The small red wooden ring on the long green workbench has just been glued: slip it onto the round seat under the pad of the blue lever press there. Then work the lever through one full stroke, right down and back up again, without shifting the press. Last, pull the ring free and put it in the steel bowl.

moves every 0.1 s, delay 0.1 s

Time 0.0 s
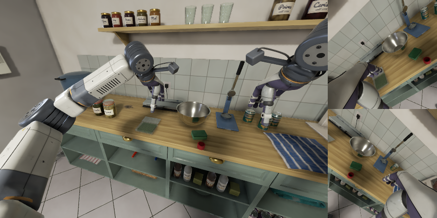C528 R574549337500600500530500595096t515488623i521606624m504606625r487607622l472604602e622536262 L492558372500600500471500404096t515512623i521394624m504394625r487393622l472396602e414550327

hold
B503500498
B511500492
B523500483
B535500474
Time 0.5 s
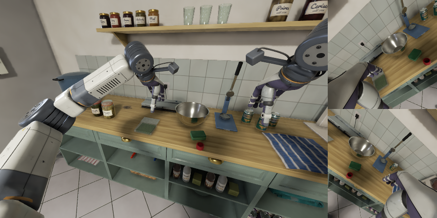C528 R574548337500600501530499595096t515488623i521606624m504606625r487607622l472604602e623536263 L492558372500600501471501404096t515512623i521394624m504394625r487393622l472396602e415550329

B546501467
B554502460
B560504455
B563506453
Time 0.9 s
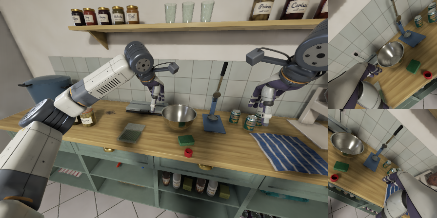C528 R574549337500600500530500595096t515488623i521606624m504606625r487607622l472604602e622536262 L492558372500600500471500404096t515512623i521394624m504394625r487393622l472396602e414550327

B566508451
B565511450
B562513451
B558514454
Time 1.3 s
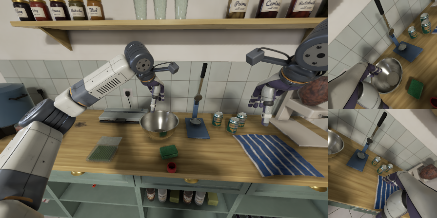C528 R574549337500600500530500595096t515488623i521606624m504606625r487607622l472604602e622536261 L492559372500600500470500404096t515512623i521394624m504394625r487393622l472396602e414550327

B551514459
B543514464
B534512471
B524509479
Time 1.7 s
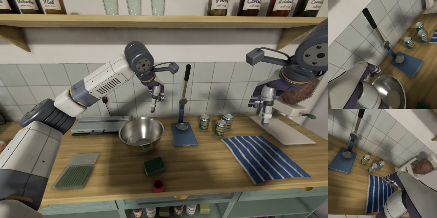C528 R574549337500600500530500595096t515488623i521606624m504606625r487607622l472604602e622536261 L492559372500600500470500404096t515512623i521394624m504394625r487393622l472396602e414550327

B514506488
hold
hold
hold
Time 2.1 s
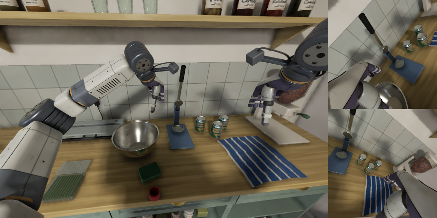C528 R574549337500600500530500595096t515488623i521606624m504606625r487607622l472604602e622536261 L492558372500600500471500404096t515512623i521394624m504394625r487393622l472396602e414550327

hold
hold
hold
hold
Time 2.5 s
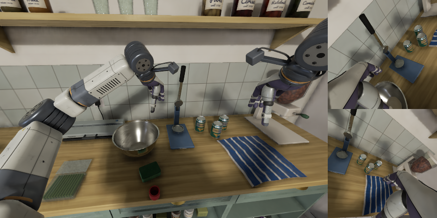C528 R574549337500600500530500595096t515488623i521606624m504606625r487607622l472604602e622536261 L492558372500600500471500404096t515512623i521394624m504394625r487393622l472396602e414550327

hold
L499506494502505501500t500498501i500502501m500502500r500502500l500502501
L499514489503510501500t500489501i500512501m500512500r500512500l500509505
L499521485504515501500t500489501m500512500r500512500l500508504
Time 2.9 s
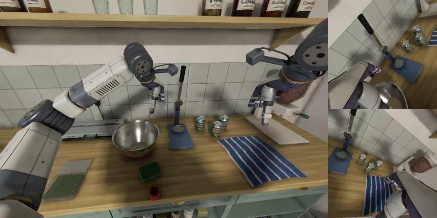C528 R574549337500600500530500595096t515488623i521606624m504606625r487607622l472604602e622536262 L491561370499600502464502407095t515508624i521399626m504398625r488397622l472399604e412552327

L498524482505518501500t500494500i500507500m500511500r500511500l501507503
L497525481505519502500t500495500i500504500r500505500l501504502
L498526480506519502500t500494501m500501500
L498526480506519502500t500484501i500508501m500503500
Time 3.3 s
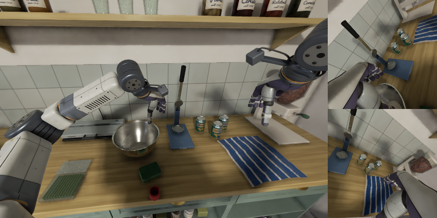C528 R574548337500600500530500595096t515488623i521606624m504606625r487607622l472604602e622536262 L491571362498599510441507419075t515498625i521408626m504408625r488408622l473407608e403559322

L498526480505520502500t500495500i500501500m500502500
L497525481505519502500t500491500i500504500m500504500
L498526481505519502500t500508499i500497499m500499500
L498526480505519502500
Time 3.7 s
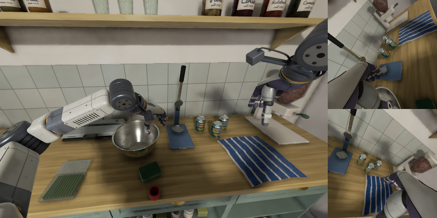C528 R574549337500600500530500595096t515488623i521606624m504606625r487607622l472604602e622536262 L490582355499598519421511439064t515490625i521412626m504411625r488408622l473407608e395565316

L498526480505520502500
L497526481505519501500
L497526481505519501500
L497526481505519502500e482503483
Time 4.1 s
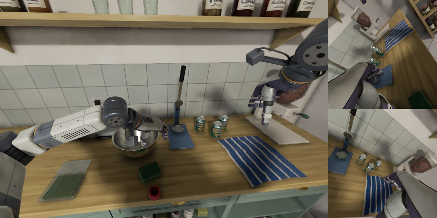C528 R574549337500600500530500595096t515488623i521606624m504606625r487607622l472604602e622536262 L489592347503596526408513464074t515498624i521409625m504409625r488408622l473407608e387569309

L497526481506519502500
L497525481506519502500
L498525480505519502500
L497525481505519502500
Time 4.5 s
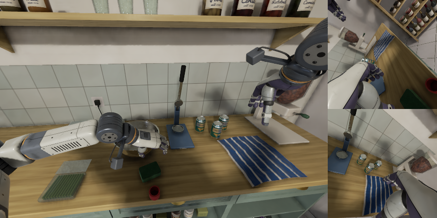C528 R574548337500600500530500595096t515488623i521606624m504606625r487607622l472604602e622536262 L488603339508594533401511492074t515498624i521409625m504409625r488408622l473407608e382570303

L497525481505519502500
L497525480505519502500
L497525479505519502500
L497524479505519502500
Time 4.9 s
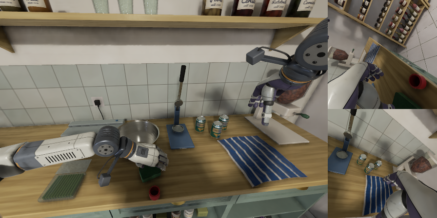C528 R574548337500600500530500595096t515488623i521606624m504606625r487607622l472604602e622536262 L487613331515592537402508520074t515498624i521409625m504409625r488408622l473407608e378571299

L496524479506519502500
L497522479506519502500
L497521478505519502500
L497518481504516501500
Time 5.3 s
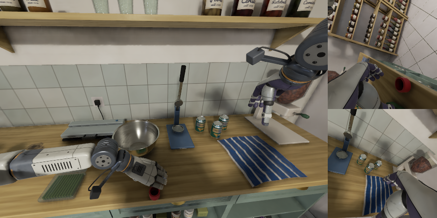C528 R574548337500600500530500595096t515488623i521606624m504606625r487607622l472604602e622536262 L486622322523589539411503546074t515498624i521409625m504409625r488408622l473407608e377572296

L497514486503512501500
L499508492502507501500
hold
hold
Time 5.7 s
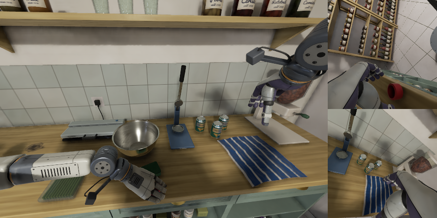C528 R574548337500600500530500595096t515488623i521606624m504606625r487607622l472604602e622536262 L486626318526588539417500556074t515498624i521409625m504409625r488408622l473407608e376573295

hold
L503507505t500495500i500503500m500501500r500504500l500503501
L506514510t500484500i500508501m500504500
L506519510t500493501i500504501m500502500
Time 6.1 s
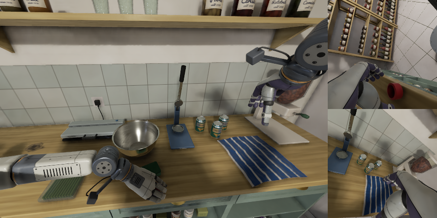C528 R574548337500600500530500595096t515488623i521606624m504606625r487607622l472604602e622536262 L487628320526588539417500556066t515492624i521412625m504410625r488411622l473409609e378575297

L505520508t501484499i500510500m500506500
L503518504t500507500i500498500m500501500
L501514501
L500507500
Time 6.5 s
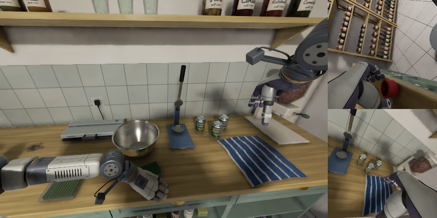C528 R574548337500600500530500595096t515488623i521606624m504606625r487607622l472604602e622536262 L488636322526588539417500556061t515490625i521415626m504413625r488412622l473410609e380578298

hold
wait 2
Lt500489500i500509500m500512500r500512500l500513500
hold
Lt500490500i500509500m500512500r500512500l500511500
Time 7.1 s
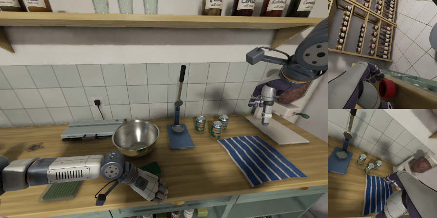C528 R574548337500600500530500595096t515488623i521606624m504606625r487607622l472604602e622536262 L488636322526588539417500556050t515486625i521420626m504422626r488421622l473421609e380578298

Lt500490500i500513500m500511500r500511500l499506500
Lt500490500i500506500m500505500r500505500l500505500
Lt500496500i500508499r500505500l500505500
Lt500495499m500503499r500505500l500506500
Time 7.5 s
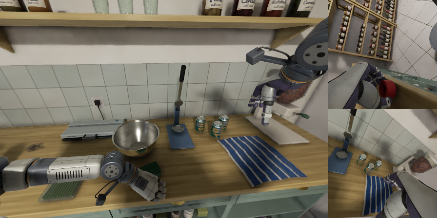C528 R574548337500600500530500595096t515488623i521606624m504606625r487607622l472604602e622536262 L488636322526588539417500556037t515480625i521428626m504428626r488430622l473428609e380578298

Lt501487497i500509498m500506498
Lt502480495i500511497m500507498
Lm500506498
L500496500t501479495i499513497m500509498r500503500l500503500
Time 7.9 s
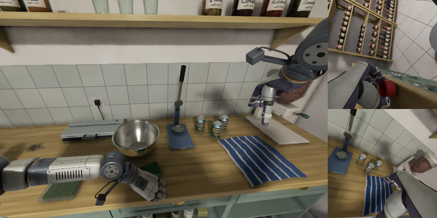C528 R574548337500600500530500595096t515488623i521606624m504606625r487607622l472604602e622536262 L488636322526588539417500556035t516479624i521429626m504429626r488435622l472432609e380578298

L500487500
L500478500
L500473500e498488501
L500479500
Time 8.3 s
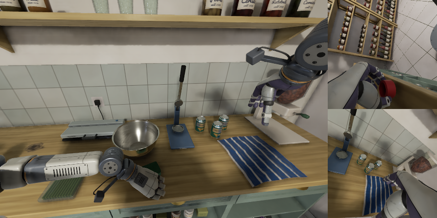C528 R574548337500600500530500595096t515488623i521606624m504606625r487607622l472604602e622536262 L488629322526588539417500556035t515479625i521430626m504430626r488437622l472435609e379576298

L500489500
L500497500
hold
hold
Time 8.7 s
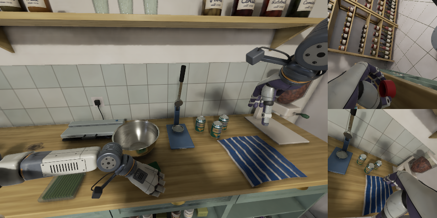C528 R574548337500600500530500595096t515488623i521606624m504606625r487607622l472604602e622536262 L488626322526588539417500556035t515479625i521430626m504430626r488437622l472435609e379574298

L508497512500497500500
L517494525500494500500
L526491536500491500500
L530490543500489500500
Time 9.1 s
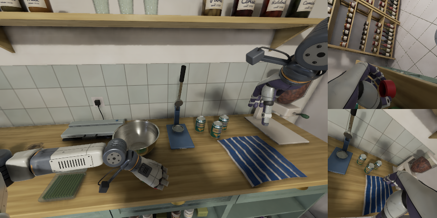C528 R574548337500600500530500595096t515488623i521606624m504606625r487607622l472604602e622536262 L494624331523588540413500550035t515479625i521430626m504430626r488437622l472435609e385577305

L532489546500488500500
L532489546500488500500
L531488545501488500500e536501527
L532487546501488500500
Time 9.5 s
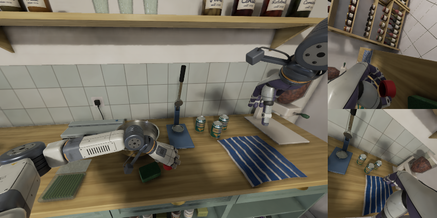C528 R574548337500600500530500595096t515488623i521606624m504606625r487607622l472604602e622536262 L507619350516589543406500534035t515479625i521430626m504430626r488437622l472435609e399580317

L531488546501488500500
L531490546500488500500
L529491548501488500500
L527493550501488499500
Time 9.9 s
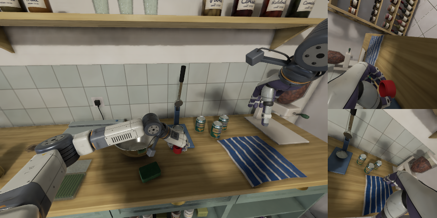C528 R574549337500600500530500595096t515488623i521606624m504606625r487607622l472604602e622536262 L519615369508589546402500518035t515479625i521430626m504430626r488437622l472435609e416580326

L522497552501488499500e538495514
L516500553501487500500
L509506554501487500500
L503511555501488500500
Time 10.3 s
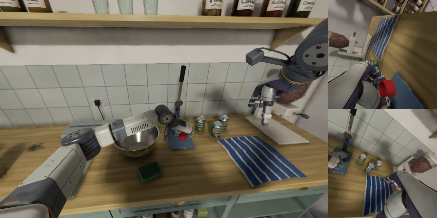C528 R574549337500600500530500595096t515488623i521606624m504606625r487607622l472604602e622536262 L526615391500589546400500500035t515479625i521430626m504430626r488437622l472435609e431578331

L497514556501489500500t500479494m501509497
L495515555501490500500
L495515552501492500500
L495514548501495500500
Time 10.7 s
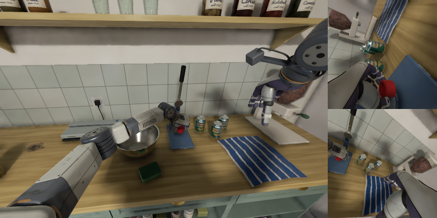C528 R574549337500600500530500595096t515488623i521606624m504606625r487607622l472604602e622536262 L525621413494589546401500486035t515479624i521430626m504430626r488437622l472435609e446579332

L495514539
L496515530
L497516518
L498515507
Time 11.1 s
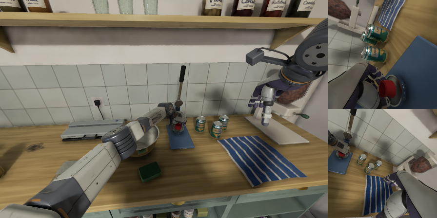C528 R574549337500600500530500595096t515488623i521606624m504606625r487607622l472604602e622536262 L523627425493589546401500484035t515479624i521430626m504430626r488437622l472435609e464576331

L498510502
hold
hold
hold
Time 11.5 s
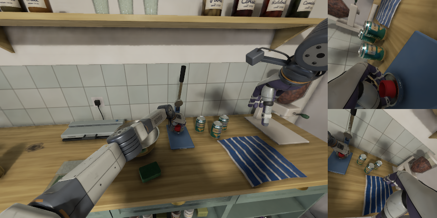C528 R574549337500600500530500595096t515488623i521606624m504606625r487607622l472604602e622536262 L523629426493588546401500484035t515479624i521430626m504430626r488437622l472435609e465577331

hold
Re500493496 Lt502470491i500517496m500511496
Re500484490 L500500500t503468490i500518495m500512496
Re500477485 Lt503467490
Re499474483 Lt503468490
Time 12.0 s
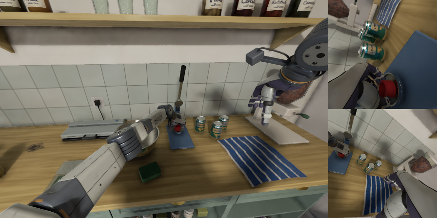C528 R574548337500600500530500596096t515488623i521606624m504606625r487607622l472604602e622530258 L523629426493588546401500484034t515479624i521430626m504430626r488437622l472435609e465577331

Re497473484 Lt503470491i499517496
Re495473484 Lt502472492i499515496m500511496
Re493473484 Lt502475493i499514496
Re492474484 Lt502477494m501510497
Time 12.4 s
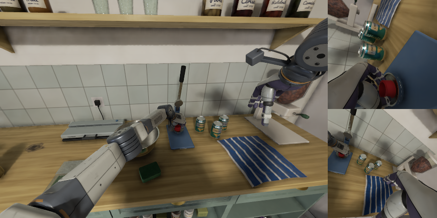C528 R574549337500600500530500595096t515488623i521606624m504606625r487607622l472604602e620519252 L523629426493588546401500484034t515479624i521430626m504430626r488437622l472435609e465577331

Re490474485 Lt502478495i500513497m501509497
Re488473485 Li500512497
R500501501t500505501i500495501m500495500r500495500l500497502e488476487 Lt501484497i500509498m500507498
R497505504502498501500e494489494 Lt500495499i499502499m500502499
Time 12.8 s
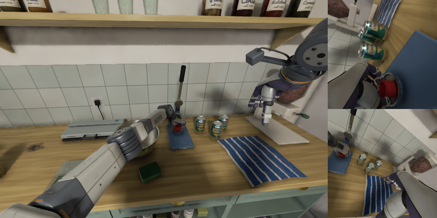C528 R574549337500600500530500596096t515489623i521604625m504605625r487605622l472604603e616509246 L523629426493588546401500484035t515480625i522430626m504430626r488437622l472435609e465577331

R495511508503496502500t500505501i500493501m500495500r500495500l500497502 L500499500t500501500i499499500m500499500r500499500l500499500
R493517512504495503500t500506500i500495500m500495500r500495500l500496502 L501499501t500503500i500496500m500497500r500496500l500496500
R492520514505494504500t500506500i500495500m500495500r500495500 L501496500t500504500i500494500m500495500r500493500l500493500
R490523516506492505500t500505500i500496500m500495500r500495500l500497501 L502486493t500509500i500489500m500489500r500486500l500486500
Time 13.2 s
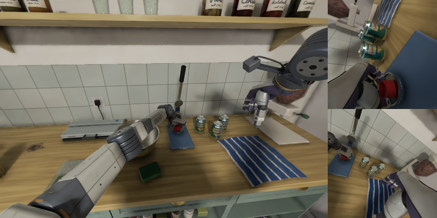C528 R571555341496600505523496597085t515497624i521596625m504598625r488598622l472599605e617511247 L523628426493588546401500484042t515483625i521426626m504426626r488434622l472431609e465577331

R489524516506492505500t500505500i500495500m500495500r500495500 L501476484t500506500i500493500m500492500r500488500l501487500
R488524516506492504500t500506500i500495500m500495500r500495500 L501472473t500503500r500489500l501491500e453497506
R488522516506492504500t500506500i500496500m500495500r500495500l501491504 L501474465499499498500t500499500l500495500e453495504
R489523517506492505500t500505500i500495500m500495500r500495500l501485504 L498470465496497494500
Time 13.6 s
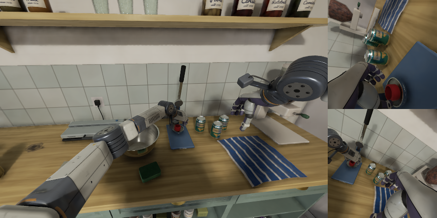C528 R566564348489599512512489599072t515504624i521590625m504592625r488592622l472596607e620518252 L524618416493588547401501483055t515488625i521419626m504419626r488419622l473418609e448576333

R490525517506492505500t500505500i500496500m500495500r500495500l500488503 L494465470493495488500m500501500
R490525518507492505500t500505500i500496500m500495500r500495500l500495500e503516511 L490464481491494485500
R489525518507492505500t500505500i500495500m500495500r500495500l500497499 L488469489490494484500
R488525518506492505500t500504500m500495500r500495500l500496500 L488470494490494483500
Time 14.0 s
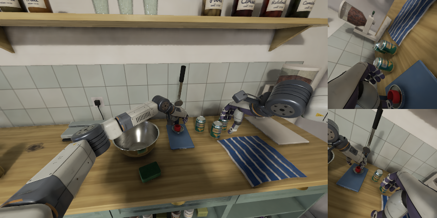C528 R561574356480596519501481598060t515510624i521585625m504586625r488585622l473583609e621525256 L521605407507593537405517475053t515487625i521419626m504419626r488419622l472417609e434575332

R489526518506492505500t500504500i500495500m500495500r500495500l500495500 L488473495490493483500
R489525518507492505500t500504500i500495500m500495500r500495500l500495500 L488473496490493484500
R489525518507492505500t500504500i500495500m500495500r500495500l500496500 L487474496490493484500
R488525518506492505500t500504500i500495500m500495500r500495500l500495500 L487473496491493484500
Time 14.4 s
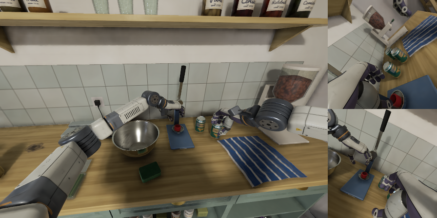C528 R556585363471592525492472596049t515515624i521578626m504579625r488579622l473576609e621534262 L517593404525593526414534462053t515487625i521419626m504419626r488419622l472417609e425576330

R488526518506492505500t500504500i500495500m500495500r500495500l500495500 L487473496491493484500e481499495
R489525518507492505500t500504500i500495500m500495500r500495500l500495500 L489474497491493484500
R489525518507492505500t500504500i500495500m500495500r500495500l500495500 L490474498491494484500
R490525518506492505500t500504500i500495500m500495500r500495500l500495500e487507518 L491476499491494485500
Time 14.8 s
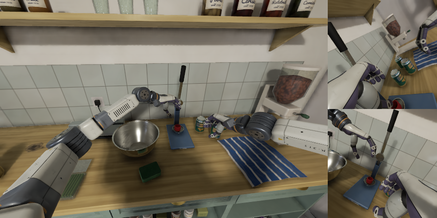C528 R551595371461588529483463591038t515519624i521572626m504573625r488573622l472570609e619543269 L513582403544588517428547449053t515487625i521419626m504419626r488419622l472417609e419576328

R489525517506492504500t500504500i500494500m500495500r500495500l500495500e475486524 L491476501491494485500
R490523518506493504500t500504500i500494500m500495500r500495500l500495500e468480526 L492476502491494485500
R490522519506493504500t500504500i500494500m500495500r500495500l500495500e472497525 L492475503491493484500
R490524518506493504500t500504500i500494500m500495500r500495500l500495500e482518521 L494475503491493484500
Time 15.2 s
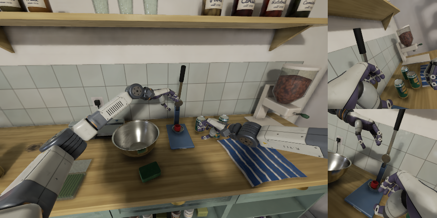C528 R547605378453583531476454585027t515524624i521565626m504567625r488566622l472564609e608538279 L510571403561578512444553437053t515487625i521419626m504419626r488419622l472417609e415577326

R490527517505493504500t500505500i500494500m500495500r500495500l500495500e488532518 L497475504491493484500
R490527518504494504500t500505500i500494500m500495500r500495500e487535517 L498475506491493484500
R490527517504495503500t500505500i500495500m500495500r500495500e486536516 L497475507491493484500
R489526517503497502500t500505500m500495500r500495500e484534515 L496475508491493484500
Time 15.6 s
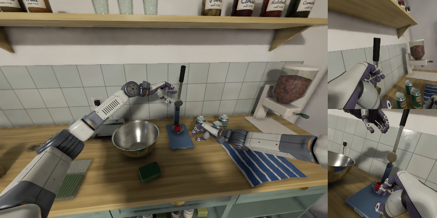C528 R541616386446578531470448580015t515530624i521558626m504560625r488560622l472559609e601552287 L509561405577564509463555425053t515487625i521419626m504419626r488419622l472417609e413577326

R489526515502498501500t500505500m500496500e482530514 L498475509491493484500
R491525514501499501500t499505500e480526513 L500475510491493484500
R492524513t500501500e481524510 L501475511491493484500
R493522512t500506498i500497498m500498499e484525507 L502475511491493484500
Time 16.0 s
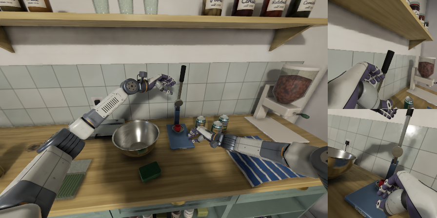C528 R538626391444577531469446578007t515535624i521556626m504556625r488557622l472559609e594562292 L509549409588546510484551415053t515487625i521419626m504419626r488419622l472417609e415576327

R493520510t500503500i500500499m499500500e486525505 L502475511491493484500
R496517507t500502500i500501500e490521502 L502476511491493484500
R498513504m500501500 L502475512491493484500
R500511501 L508476512491493484500
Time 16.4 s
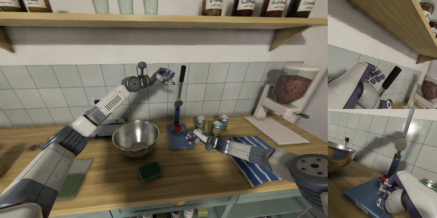C528 R536633395444577531470446578004t515538624i521556625m504556625r488557622l472559609e589571293 L510539414595527515503541409053t515487625i521419626m504419626r488419622l472417609e418574328

R500510500 L516477513491493484500
R500508500 L528485514493495488500
R500508500 L539495513496497493500
R500510500t499498501 L545502512
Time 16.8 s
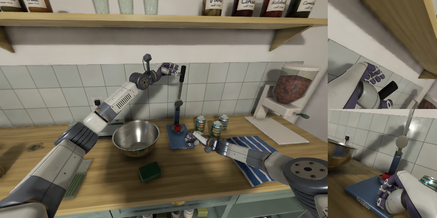C528 R536636395444577532470446578001t516541623i521556625m504556625r488557622l472559609e588574293 L520531420597512519515531406053t515487625i521419626m504419626r488419622l472417609e430573332

R500511501 L546505511
R499513501t497494502 L539506510
R499516501t497492502 L530506510e527491503
R499517500t496491502r499500500 L517504508
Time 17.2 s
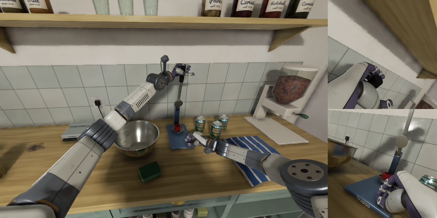C528 R536637396444576533470444577000t517543623i521556625m504556625r488557621l472559609e587576295 L536533423597511520515531406053t515487625i521419626m504419626r488419622l472417609e445571335

Rt496489503 L507503506
Rt496488503
Rt495486504r499498501
Rt495485504
Rt495483504
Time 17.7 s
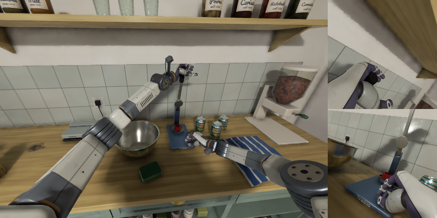C528 R536637396444576533470444577000t516543623i521557625m504556625r487557621l472559609e587576295 L538533424597511520516531406053t515487625i521419626m504419626r488419622l472417609e447570335

Rt495482504 Lt501498500i500502500m500503500r500502500l500502500
Rt495481504 Lt501497500i500512501m500512501r499513500l499514501
Rt494480504 Li501516499m500517496r499518497l499517501
Rt494479504 Li501519496m500518494r500518496l500517500
Rt494478504r500499501 Li500518495m501517493r501517494l503516498
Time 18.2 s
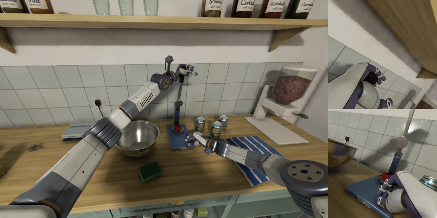C528 R536637396444576533470444577000t516543623i521556625m504556625r487557622l472559609e587576295 L538533424597511520516531406037t515485625i522432626m504434624r487433620l471431611e447570335

Rt494477504 Li499517493m501516491r502516493l504515496
R500518501t493476503 Li499517492m501515490r502515492l505514495
Rt493475503 Li498516491m500514489r502514490l505514494
Rt493475503 Li498514490m499513488r502513489l505513493
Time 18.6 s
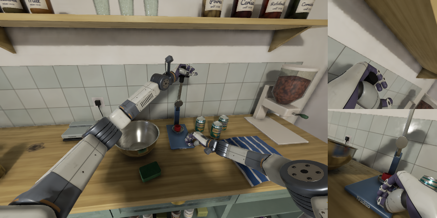C528 R536636396444576533470444577000t517541623i521556625m504556625r487555622l472559609e587576295 L538533424597511520516531406015t516484625i521455616m506454612r489454611l476450606e446570335

Rt496487503r500501500 Li498509492m499511488r502512489l505512492
Rt498500500i500497499m500499499 Li499506493m501510487r501511488l505511491
Rt499502500 Li500503494m501509486r501510487
Rm500499500 Li500502495m501506488r501509487
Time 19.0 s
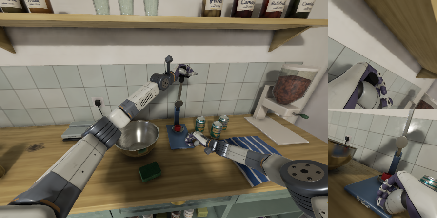C528 R536637396444576533470444577000t517543622i521555625m504556624r488556621l472559609e587576294 L538533424597511519515532406001t516484625i519467606m505469596r491469597l480462598e446569335

Rr499502501 Li500502495m500503491r501507487
L502505501499499500500i500502495m500500493r501504490
Rt499500500i500497499r499503501 L504513497502500501500i500501495m500499494r500501492
Rm500499500l500494500 L506520490505502502500i500501495m500498495r500499494
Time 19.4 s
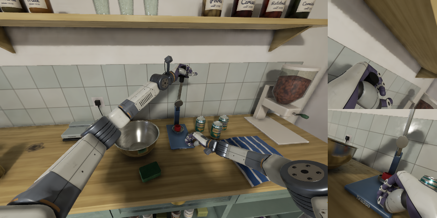C528 R536637395444576533470444577000t517544622i521556625m504556625r488557620l472559609e587576294 L538533423598511519514533407000t516484625i519470599m505473584r492477581l480462597e445570335

Rr499503502 L508526481507504504500i500500495m500498495r500499494l502505497
Rr500503502 L509530475509505505500i500500495m500498495r500499494
L510533471510506506500i500500495m500498495r500499494
L511534471510507506500i500500494m500497495r500499493e474496497
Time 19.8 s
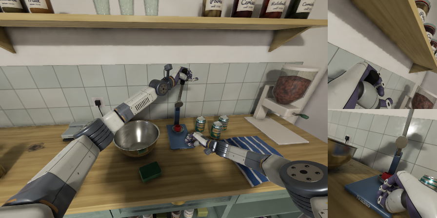C528 R536637396444576534470444577000t517545622i521556625m504556624r488560621l472553609e587576294 L539539413598516513504549413000t516484625i519470592m505470577r492474575l482461598e435571334

L510534477508507506500i499500494m500497495r500499493e476477498
L508532483506506505500i500500495m500497496r500499493e486478499
L508531486505505504500i500499495m500497496r500499492e494497499
L508536484506506505500i501499495m500497496r499499492
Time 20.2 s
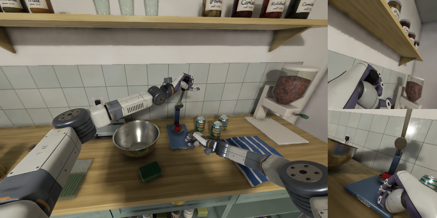C528 R536637396444576533470444577000t517545622i521556625m504556624r488561621l472553609e587576294 L540546402597525507490563423001t516484625i519470585m505467571r491472570l482461598e426557333

L507541480508507507500i501499495m500496496r499499492
L506546478509508509500i501499495m500496496r499499492
L506549479509507510500i500498495r500498492
L506551480509507510500i500498495m499497496
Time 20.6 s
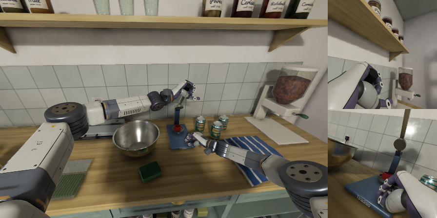C528 R536637396444576534470444577000t517545621i521556625m504557625r488562622l472553609e587576295 L541556393593536502473573437003t516484625i520469578m506464569r491469565l482462598e424553332

L506553482509506511500i499498495m499497495r501498493
L505555485509506513500i499498495
L505557487508505514500i499498496m498498494
L504557490508504514500
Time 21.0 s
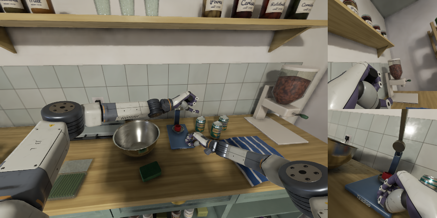C528 R537637396444576534470444577000t517546621i521556625m504558625r488562622l472553609e587577295 L541570384586550501455578455005t516484625i519465572m506464569r492468565l482462598e423552332

L504559492509504515500
L503559495509503516500t493499499i502497496m501497495r498497496
L503558498509502517500
L502559500509501518500m501498494r497498495
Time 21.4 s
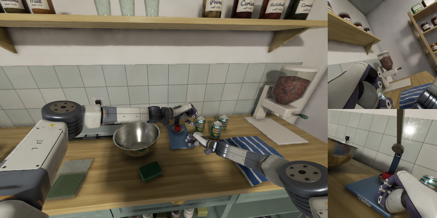C528 R537637396444576534470444577000t516546621i521556625m504558625r488562622l472553609e587577295 L541585379576565507439574472005t512484624i520463568m506464570r491468566l482462598e423552333

L501558503509501518500m500498493r497498493
L500559505509500518500m499499491
L499556507510500518500m498500490
L498556510511499519500
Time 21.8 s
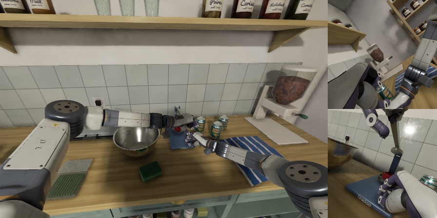C528 R536637396444576533470444577000t516546621i521556625m504558625r488562622l472553609e587577296 L539601377561577517424564486005t509483624i520463568m506464569r489469565l482462597e425553333

L496554512511498518500
L495551514511498518500
L494550516511498518500
L494545517511498515500
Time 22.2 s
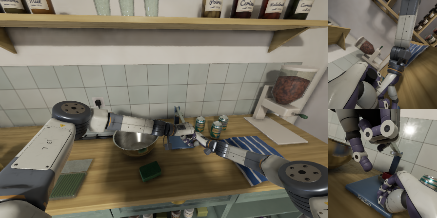C528 R536637396444576533470444577000t516546621i521556625m504558625r488562622l472553609e587577295 L537617378543585530412547494005t509483624i520462567m505465568r489469564l482464596e429553334

L495542518510497512500t494499499m500495498
L495536518509497510500m500495499r498497494
L496532517508497509500m501494499
L496529517507497507500
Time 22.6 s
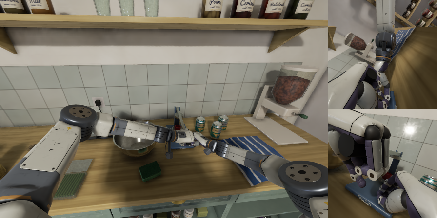C528 R536637396444576533470444577000t516546621i521556625m504558625r488562622l472553609e587577295 L535627381532585542407536498005t504482623i521462568m506463570r489469565l482464596e430559335

L497526516505498506500m500497495r498497494
L497521514503498505500m499499492
L498517513
hold
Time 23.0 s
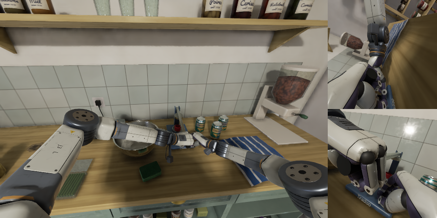C528 R536637396444576533470444577000t516546621i521556625m504558625r488562622l472553609e587577296 L534631383528584546405532499005t503482623i521462568m506463569r488469564l482464596e431561335

Lt496499499
Lr498497494
R500517502 L500512511500498502500
R500523501498500500500 L503502508496499500500
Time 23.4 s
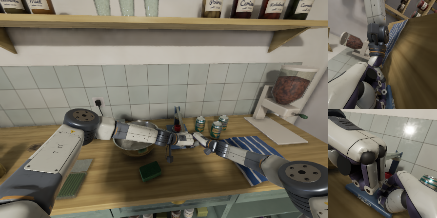C528 R536637396444576534470444577000t517546621i521556625m504558625r488562622l472553609e587577296 L534631382528584546405532499004t499481622i521462568m506463569r488470564l482464596e431561335

R500529499499500500500 L506490505492499497500t499500500r498497494
R500534498 L508476503490500492500r498497495
R500537497497500499500 L510463500488501488500
L510456500487501486500
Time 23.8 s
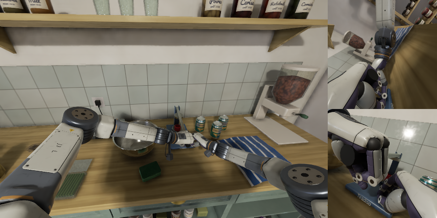C528 R536638396443574537470440574000t517547621i521557625m505559625r488563622l473554609e588579294 L536626380538586535409542495003t499481622i520463568m506465568r487470562l482464596e429559335

L510455502486501486500e498472498
L509454504486500486500e498473498
L509452506486500485500
L508453508485499485500
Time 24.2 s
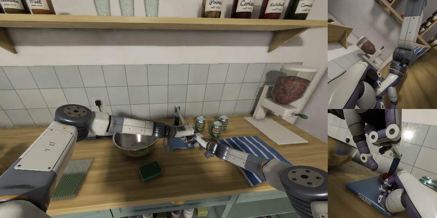C528 R536638396444573538470439574000t517548621i521557625m505560625r488563622l473554610e588580294 L539611377556580520420559487002t499481622i520463568m506466567r487471560l483464596e426556334

L507453510486499486500
L506452513486498486500
R500536499 L505452516486498486500
L504452518486497487500
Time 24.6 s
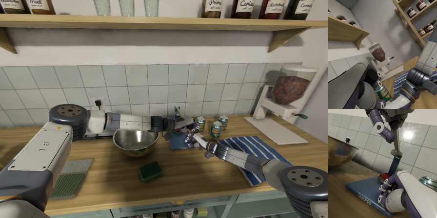C528 R536638396444573538470439573000t517548620i521557625m505560625r488563622l473554610e588580295 L542595377572569508435571473001t499481622i520463568m505467565r486471558l483464596e424556334

L504454520486496487500
L503454523486496487500t496499499
L502454525486495487500
L501456528486494488500e502487500
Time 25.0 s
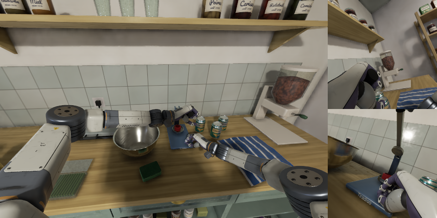C528 R536638396444573538470439573000t517548620i521557625m505560625r488564622l473555610e588580295 L543579381585553501453576456000t496481621i520463568m505468564r486471557l483463596e423557334

L501458530485494488500
L500457533485493489500
L499460535485493490500
L498461538486492490500
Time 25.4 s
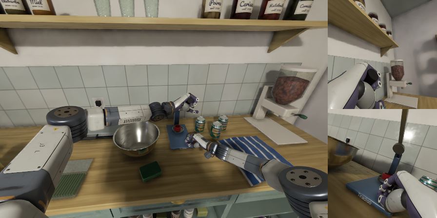C528 R536638396444573538470439573000t517548620i521557625m505561625r488564622l473555610e588580295 L544564389593537500471573438000t495480621i520463568m505468563r485471557l483463596e424558334

Rt498495502r499498499 L498463540485492490500
L498466542485491491500
R499536500 L497469542486492492500
Rr500498499 L497475539487493494500e512497503
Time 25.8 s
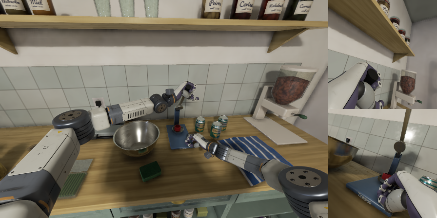C528 R536638397444573538470439573000t517548620i521557626m505561625r487564622l473555610e587581295 L543550401597523506490562423000t495480621i520463568m505468563r485471556l483464596e428562336

Re491513501 L498480535489494495500e511491502
R499536500e491512501 L497483535489494495500e510477502
Rr500499500 L497483538488493495500t497499499e512464502
L496483541487493496500e513464500
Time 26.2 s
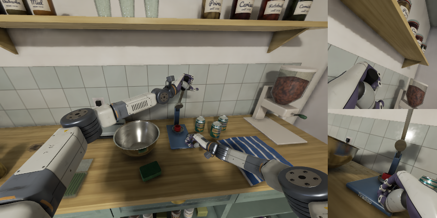C527 R536638397444573538470439573000t517549620i521558626m505562625r487565622l473556610e587581296 L542542413598515513504550413000t494480621i520463568m505468564r485471556l483464596e434556337

L496485539488495497500
L496488536490496497500
R499537500 L496491533492497498500
L496493530493498499500
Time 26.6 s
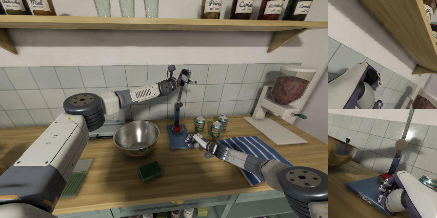C527 R536639397443573538470439573000t517549620i521558626m505562625r487565622l473556610e587581296 L541537422598511519514537408000t492479620i520462567m505467565r485471556l482465596e441546337

L496494528493499500500
L496495526495499500500
hold
R499535501 L497500514
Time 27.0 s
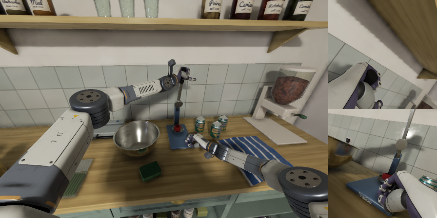C527 R536639397443573538470439573000t517549620i521558626m505562625r487565622l473556610e587581295 L541535428597509522518530406000t492479620i520462567m505466565r485471556l482465595e445544337

R499531501 L497501509501502503500
R498527501 L497502507501503503500
R499526501
hold
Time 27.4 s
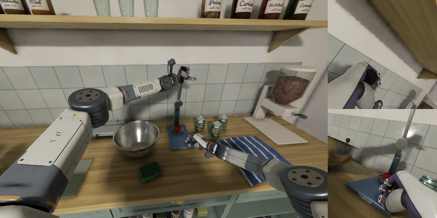C528 R536638396443574537470440574000t517548620i521558626m505561625r487565622l473556610e588579294 L541535426597510521517531406000t492479620i520462567m505466565r485471556l482465595e443544335

hold
R499522501 L497502507501501502500t498499499m500496497r500497501
R499517500 L496502506t499500500m500498499r500498501l500501500
R500512500 L496503505501501502500t500501500i500500501m500500501r500500501l500499500
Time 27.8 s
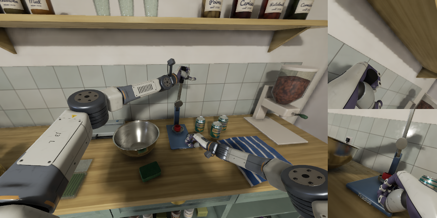C528 R536638395444574536470441575000t517548621i521557625m504561626r487564622l473555610e588578294 L541535425597511520516532406000t490479619i521462568m505466566r485471556l482465596e442544335

R500508500 L495503503t501503500i500499501m500498501r500498502l499498501
R501506500 L495503502501501501500t500505501i500498502m500497502r500497503l499497501
R501504500r500499500 L496503502t507513503i500495525m499489525r502493523l496478510
R501504500 L496503502t515511504i501469552m499462551r505461557l496459513
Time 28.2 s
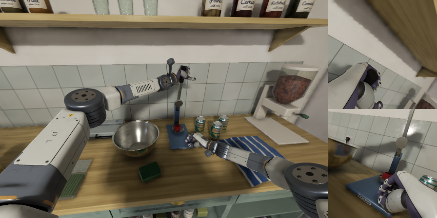C528 R536637394444575534470443576000t517546621i521556625m504560626r487563622l472553609e589576293 L540535424597511519515532407008t492485621i520461576m505464574r486471564l479458600e441544333

L498502502501500501500t514505503i501467547m499452549r504430555l495449507
Rr500499500 L500502500t512501502i500466525m499465528r500447534l498473502
Lt510501501i499482506m499483507r498477507l498491500
Li500487503m500494502l498499501
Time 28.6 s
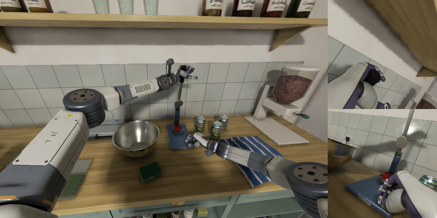C528 R536637394444575534470443577000t516545622i521556625m504558626r487562622l472553609e590576292 L539536424597512519514533407055t510491625i521424623m504420624r488412620l475413609e440544333

R501499497t499497501i500498499m500497498l500501500 L493500499t504501500i500491502m500495502r499502501l498498500
R503488492t499491502i500503500m500502499r500502500l499507500 L479499496t502501500m500496501
R509476487t499484503i500509501m500508500r500505500l500513500 L464496491i500497500r500499501
R518467482t499485502i500511501m500510501r500505500 L452493486l499498499
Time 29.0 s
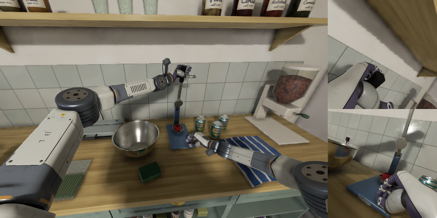C528 R537633391444576533470444577008t515537623i521559625m504560625r487564622l472560609e595571289 L531535422597512520514533407063t515493625i521415625m504415625r488414621l473412610e431541331

R528468478l500508500 L447495483501501501500r500499500
R536473477m500503500l500505500 L451502482503503505500
R541480479 L464512484506505510500l499496499
R540483481 L480520487508506514500
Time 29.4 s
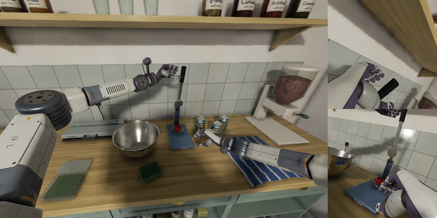C528 R552621382444576534470444577025t515527624i521567626m504567625r487567622l472568609e610561281 L512536415597518517509538408064t515493625i521414625m504414625r488413621l473413610e412546326

R534486484 L491525489509507516500l499497499
R527489486 L496526489509507516500l500501500
R517493491 L498526489509507516500
R507496496 L499524489509507516500
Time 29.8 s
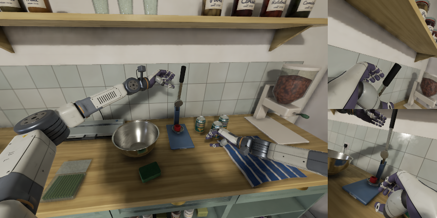C528 R563616376444576534470444577025t515527624i521567626m504567625r487567622l472569609e616555274 L509547410592538512491549413064t515493625i521414625m504414625r488413621l472411609e408560325

L499525490509508516500
L499526490509507516500
L501526491509507516500
L502526491510507517500e500502500
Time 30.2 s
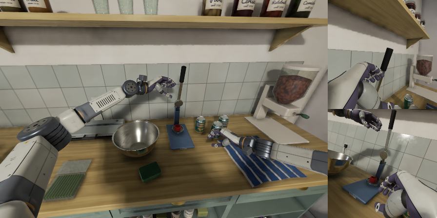C528 R563616376444576533470444577025t515527624i521567626m504567625r487567622l472569609e617555274 L509558406582557509470555422064t515493625i521414625m504414625r488413621l472412609e408565325

L503525493510507517500e502500501
L503525494509507516500e503498502
L504525495509507516500e505498503
L505526496509507516500e506499503
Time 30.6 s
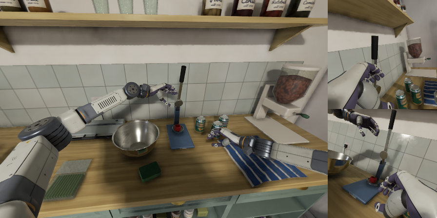C528 R563615376444576533470444577025t515527624i521567626m504567625r487567622l472569609e617554274 L509568403568573510450556434064t515493625i521414625m504414625r488413621l472412609e409564325

L507526497509507517500e509500504
L508526498509506517500e511501505
L509526499509506516500e512497506
L510527500509507516500
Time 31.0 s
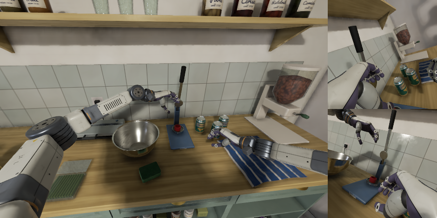C528 R563616376444576533470444577025t515527624i521567626m504567625r487567622l472569609e617555274 L512580403550585515432549446064t515493625i521414625m504414625r488413621l472412609e413564327

L510526502509507516500
L511526503509507517500
L512526503510506517500
L513527503510506516500
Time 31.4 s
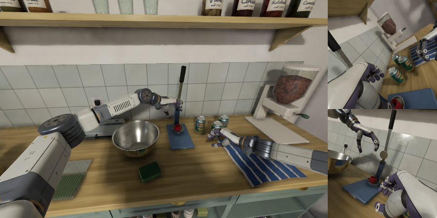C528 R563616376444576533470444577025t515527624i521567626m504567625r487567622l472569609e617555274 L515591404530592523416537460064t515493625i521414625m504414625r488413621l472412609e420563330

L513526504509507516500
L512527505509507516500
L513527505509507516500
L513528504509506516500e524498505
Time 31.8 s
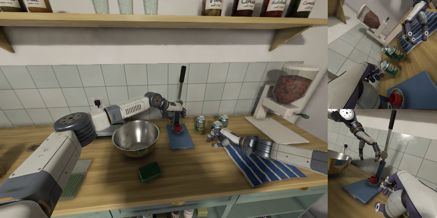C528 R563616376444576533470444577025t515527624i521567626m504567625r487567622l472569609e617555274 L520602406512594533406522472064t515493625i521414625m504414625r488413621l472412609e429564333

L513530508509506517500e528499504
L511532514510506516500e533504505
L509534523508506513500e538511503
L504529531505504508500
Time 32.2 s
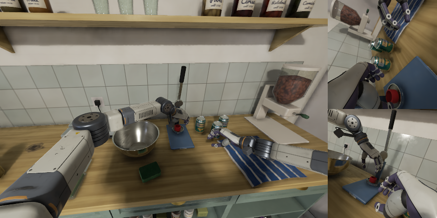C528 R563616376444576533470444577025t515527624i521567626m504567625r487567622l472569609e617555274 L524615413495590544402503483064t515493625i521414625m504414625r488413621l472412609e442565334

L499526534502501504500
L497524531
L498523524
L499521514
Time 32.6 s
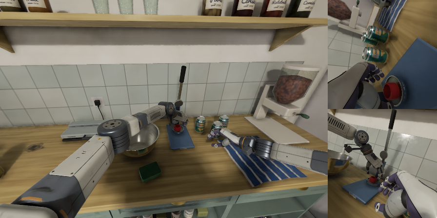C528 R563616376444576533470444577025t515527624i521567626m504567625r487567622l472569609e617555274 L523625425492589545401500484064t515493625i521414625m504414625r488413621l472412609e461572332

L499516506
hold
hold
hold
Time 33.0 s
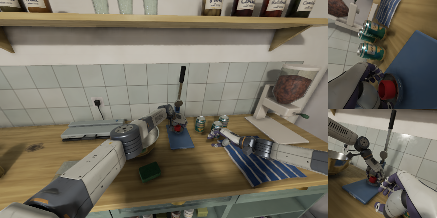C528 R563616376444576533470444577025t515527624i521567626m504567625r487567622l472569609e617555274 L523630426492589546401500484064t515493625i521414625m504414625r488413621l472412609e467574331

hold
Lt500495499i500506500m500506500r500506500l500506500
Lt500489499i500513500m500512500r500512500l500512500
Lt500489500i500512500m500512500r500512500l500511500
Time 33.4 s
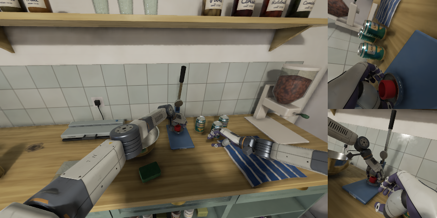C528 R563616376444576533470444577025t515527624i521567626m504567625r487567622l472569609e616555274 L523629426492589546401500483053t515488624i521420625m504420625r488419621l473418609e467574331

Lt500489500i500512500m500512500r500512500l500511500
Lt500490500i500505500m500504500r500505500l500505500
Lt500495500i500505500m500505500r500505500l500504500
Lt501496499i500503499m500501499r500504500l500504500
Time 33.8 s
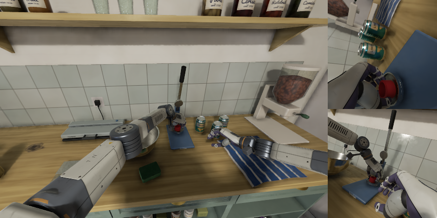C528 R563616376444576533470444577025t515527624i521567626m504567625r487567622l472569609e617555274 L523629426492589546401500483037t515480625i521428626m504428625r488429621l473428609e467574331

Lt501488497i500507498m500503498
L500499500t502481495i500509497m500504498
L500493499
L500485497t501482496i499512498m500507499r500502500l500502500
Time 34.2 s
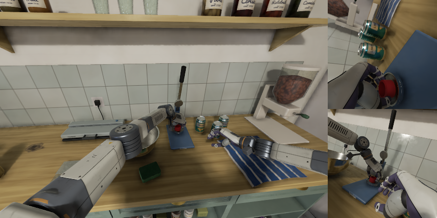C528 R563616376444576533470444577025t515527624i521567626m504567625r487567622l472569609e616555274 L523629426492589546401500483035t515478624i521428625m504428625r488433621l473431609e466574331

L501483491
L501485483
L502488477
L502491476e467487503
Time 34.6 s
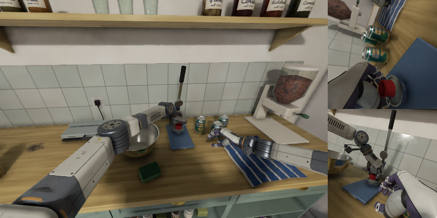C528 R563616376444576533470444577025t515527624i521567626m504567625r487567622l472569609e617555274 L524622420492588546401500483035t515479624i521429626m504429625r488435621l473433609e452571334

L502495483
L501498492
hold
hold
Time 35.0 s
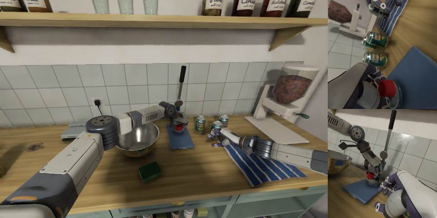C528 R563616376444576533470444577025t515527624i521567626m504567625r487567622l472569609e617555274 L524621416492588546401500483035t515479624i521429626m504429625r488435621l473433609e447568334

hold
L498487493500499500500
L497473484500497500500
L494459476500495500500
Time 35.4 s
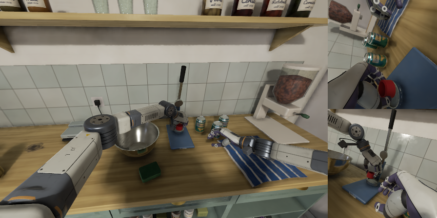C528 R563616376444576533470444577025t515527624i521567626m504567625r487567622l472569609e616554274 L523616413491588546402500482035t515479624i521429626m504429625r488435621l473433609e443564334

L490455472500493500500
L482455471500492500500
L472462472499492500500e463471492
L461473475499492500500e456479488
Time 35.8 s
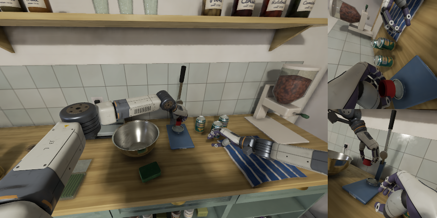C528 R563616376444576533470444577025t515527624i521567626m504567625r487567622l472569609e616555274 L516598401487588545404500471035t515479624i521429626m504429625r488435621l473433609e429552332

L451484479499492500500e452490485
L445493483499493500500e451496482
L443498486500493500500
L443501486500493500500
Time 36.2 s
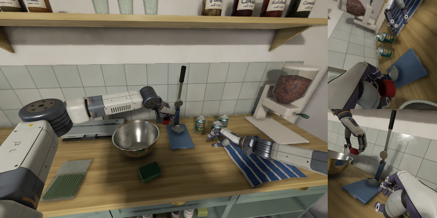C528 R563616376444576533470444577025t515527624i521567626m504567625r487567622l472569609e617555274 L495594394482588544408501462035t515479624i521429626m504429625r488435621l473433609e409549325

L444502486499493501500
L444502487499493501500
L445507487499494500500
L451520488500494500500
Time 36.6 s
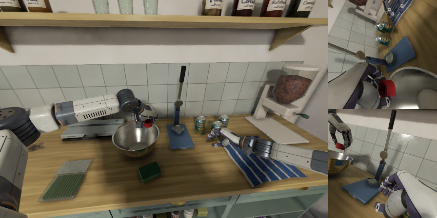C528 R563616376444576533470444577025t515527624i521567626m504567625r487567622l472569609e617555274 L472595388478588541412500453035t515479624i521429626m504429625r488435621l473433609e391552314

L459534490500495500500t500483496e474511476
L475547494e484511485
L487554498499498500500
L496558500499499501500
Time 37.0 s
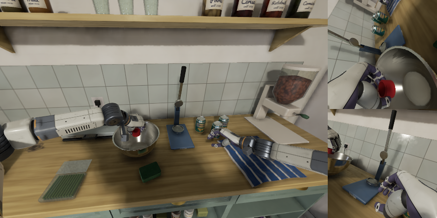C528 R563616376444576533470444577025t515527624i521567626m504567625r487567622l472569609e617555274 L460613385476589540414500449035t515479624i521429626m504429625r488435621l473433609e384558307

L499555500
L500545499
L500532500
L501523500
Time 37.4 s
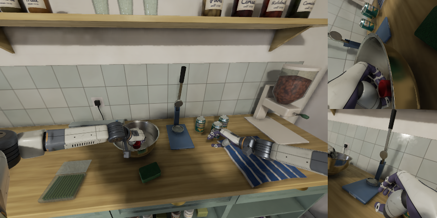C528 R563616376444576533470444577025t515527624i521567626m504567625r487567622l472569609e617555274 L459632385476589539414499448035t515479624i521429626m504429625r488435621l473433609e386564308

L501517500
L500509500
hold
hold
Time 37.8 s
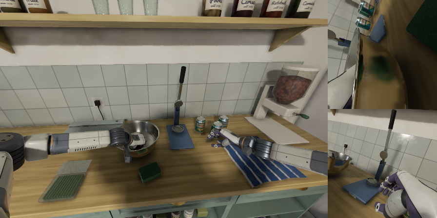C528 R563616376444576533470444577025t515527624i521567626m504567625r487567622l472569609e617555274 L459636385476589540414500448035t514479624i521429626m504429625r488435621l473433609e387566309

hold
Lt500491499i500506499m500504499
L500499500t500499500i500501500m500501500
Lt500502500i500498500m500498500r500498500l500498500
L500497500t500503500i500495500m500495500r500495500l500495500
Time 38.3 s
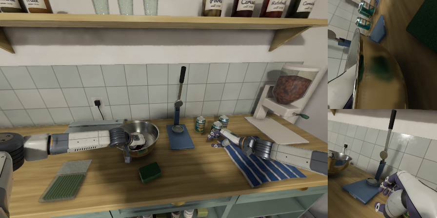C528 R563616376444576533470444577025t515527624i521567626m504567625r487567622l472569609e617555274 L459636384476589539414499448038t514481624i521428626m504428626r488434621l473433609e386566309

L500487500t500509500i500488500m500489500r500484500l500484500
L500475500t501518500i500480500m500481500r500477500l499476498e495487497
L500461500t501515500i500485500r500481500l500480498
L501451500r500488500
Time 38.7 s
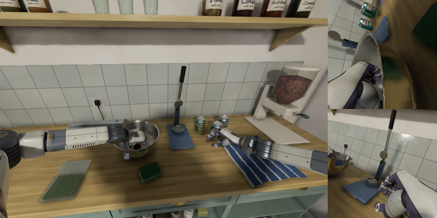C528 R563615376444576533470444577025t515527624i521567626m504567625r487567622l472569609e617554274 L459626384476589540414500448071t515496624i521409626m504410626r488412622l472409608e385561308

L500445498m500498500
L499445494500500500500
L498448483
L498454472
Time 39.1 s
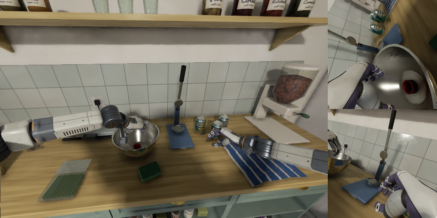C528 R563615376444576533470444577025t515527624i521567626m504567625r487567622l472569609e617554274 L459604381476588540414500448076t515499624i521408626m504408626r488408622l473406607e382555304

L496462462
L496471459e484495479
L496479463e488494482
L498485473e491497487
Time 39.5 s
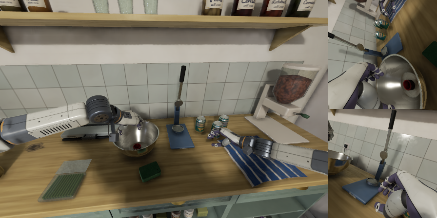C528 R563616376444576533470444577025t515527624i521567626m504567625r487567622l472569609e617555274 L458591366476588540414500448076t515499624i521408626m504408626r488408622l473406608e376554296

L499493486
L500498495
hold
hold
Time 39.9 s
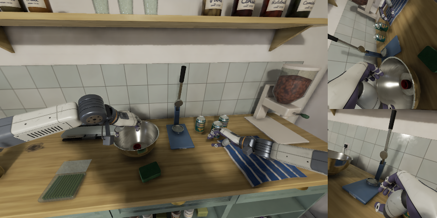C528 R563616376444576533470444577025t515527624i521567626m504567625r487567622l472569609e617555274 L457589362476588540414500448076t515499624i521408626m504408626r488408622l473406608e375554294

hold
hold
hold
hold
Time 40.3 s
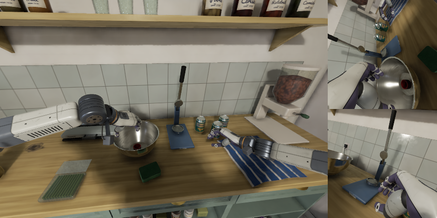C528 R563616376444576533470444577025t515527624i521567626m504567625r487567622l472569609e617555274 L457589362476588540414500448076t515499624i521408626m504408626r488408622l473406608e375554295

hold
hold
hold
hold
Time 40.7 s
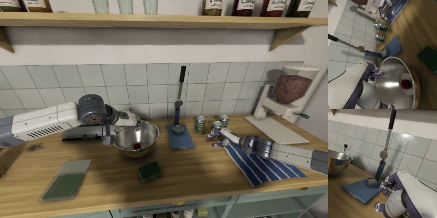C528 R563616376444576533470444577025t515527624i521567626m504567625r487567622l472569609e617555274 L457589362476588540414500448076t515499624i521408626m504408626r488408622l473406608e375554295

done
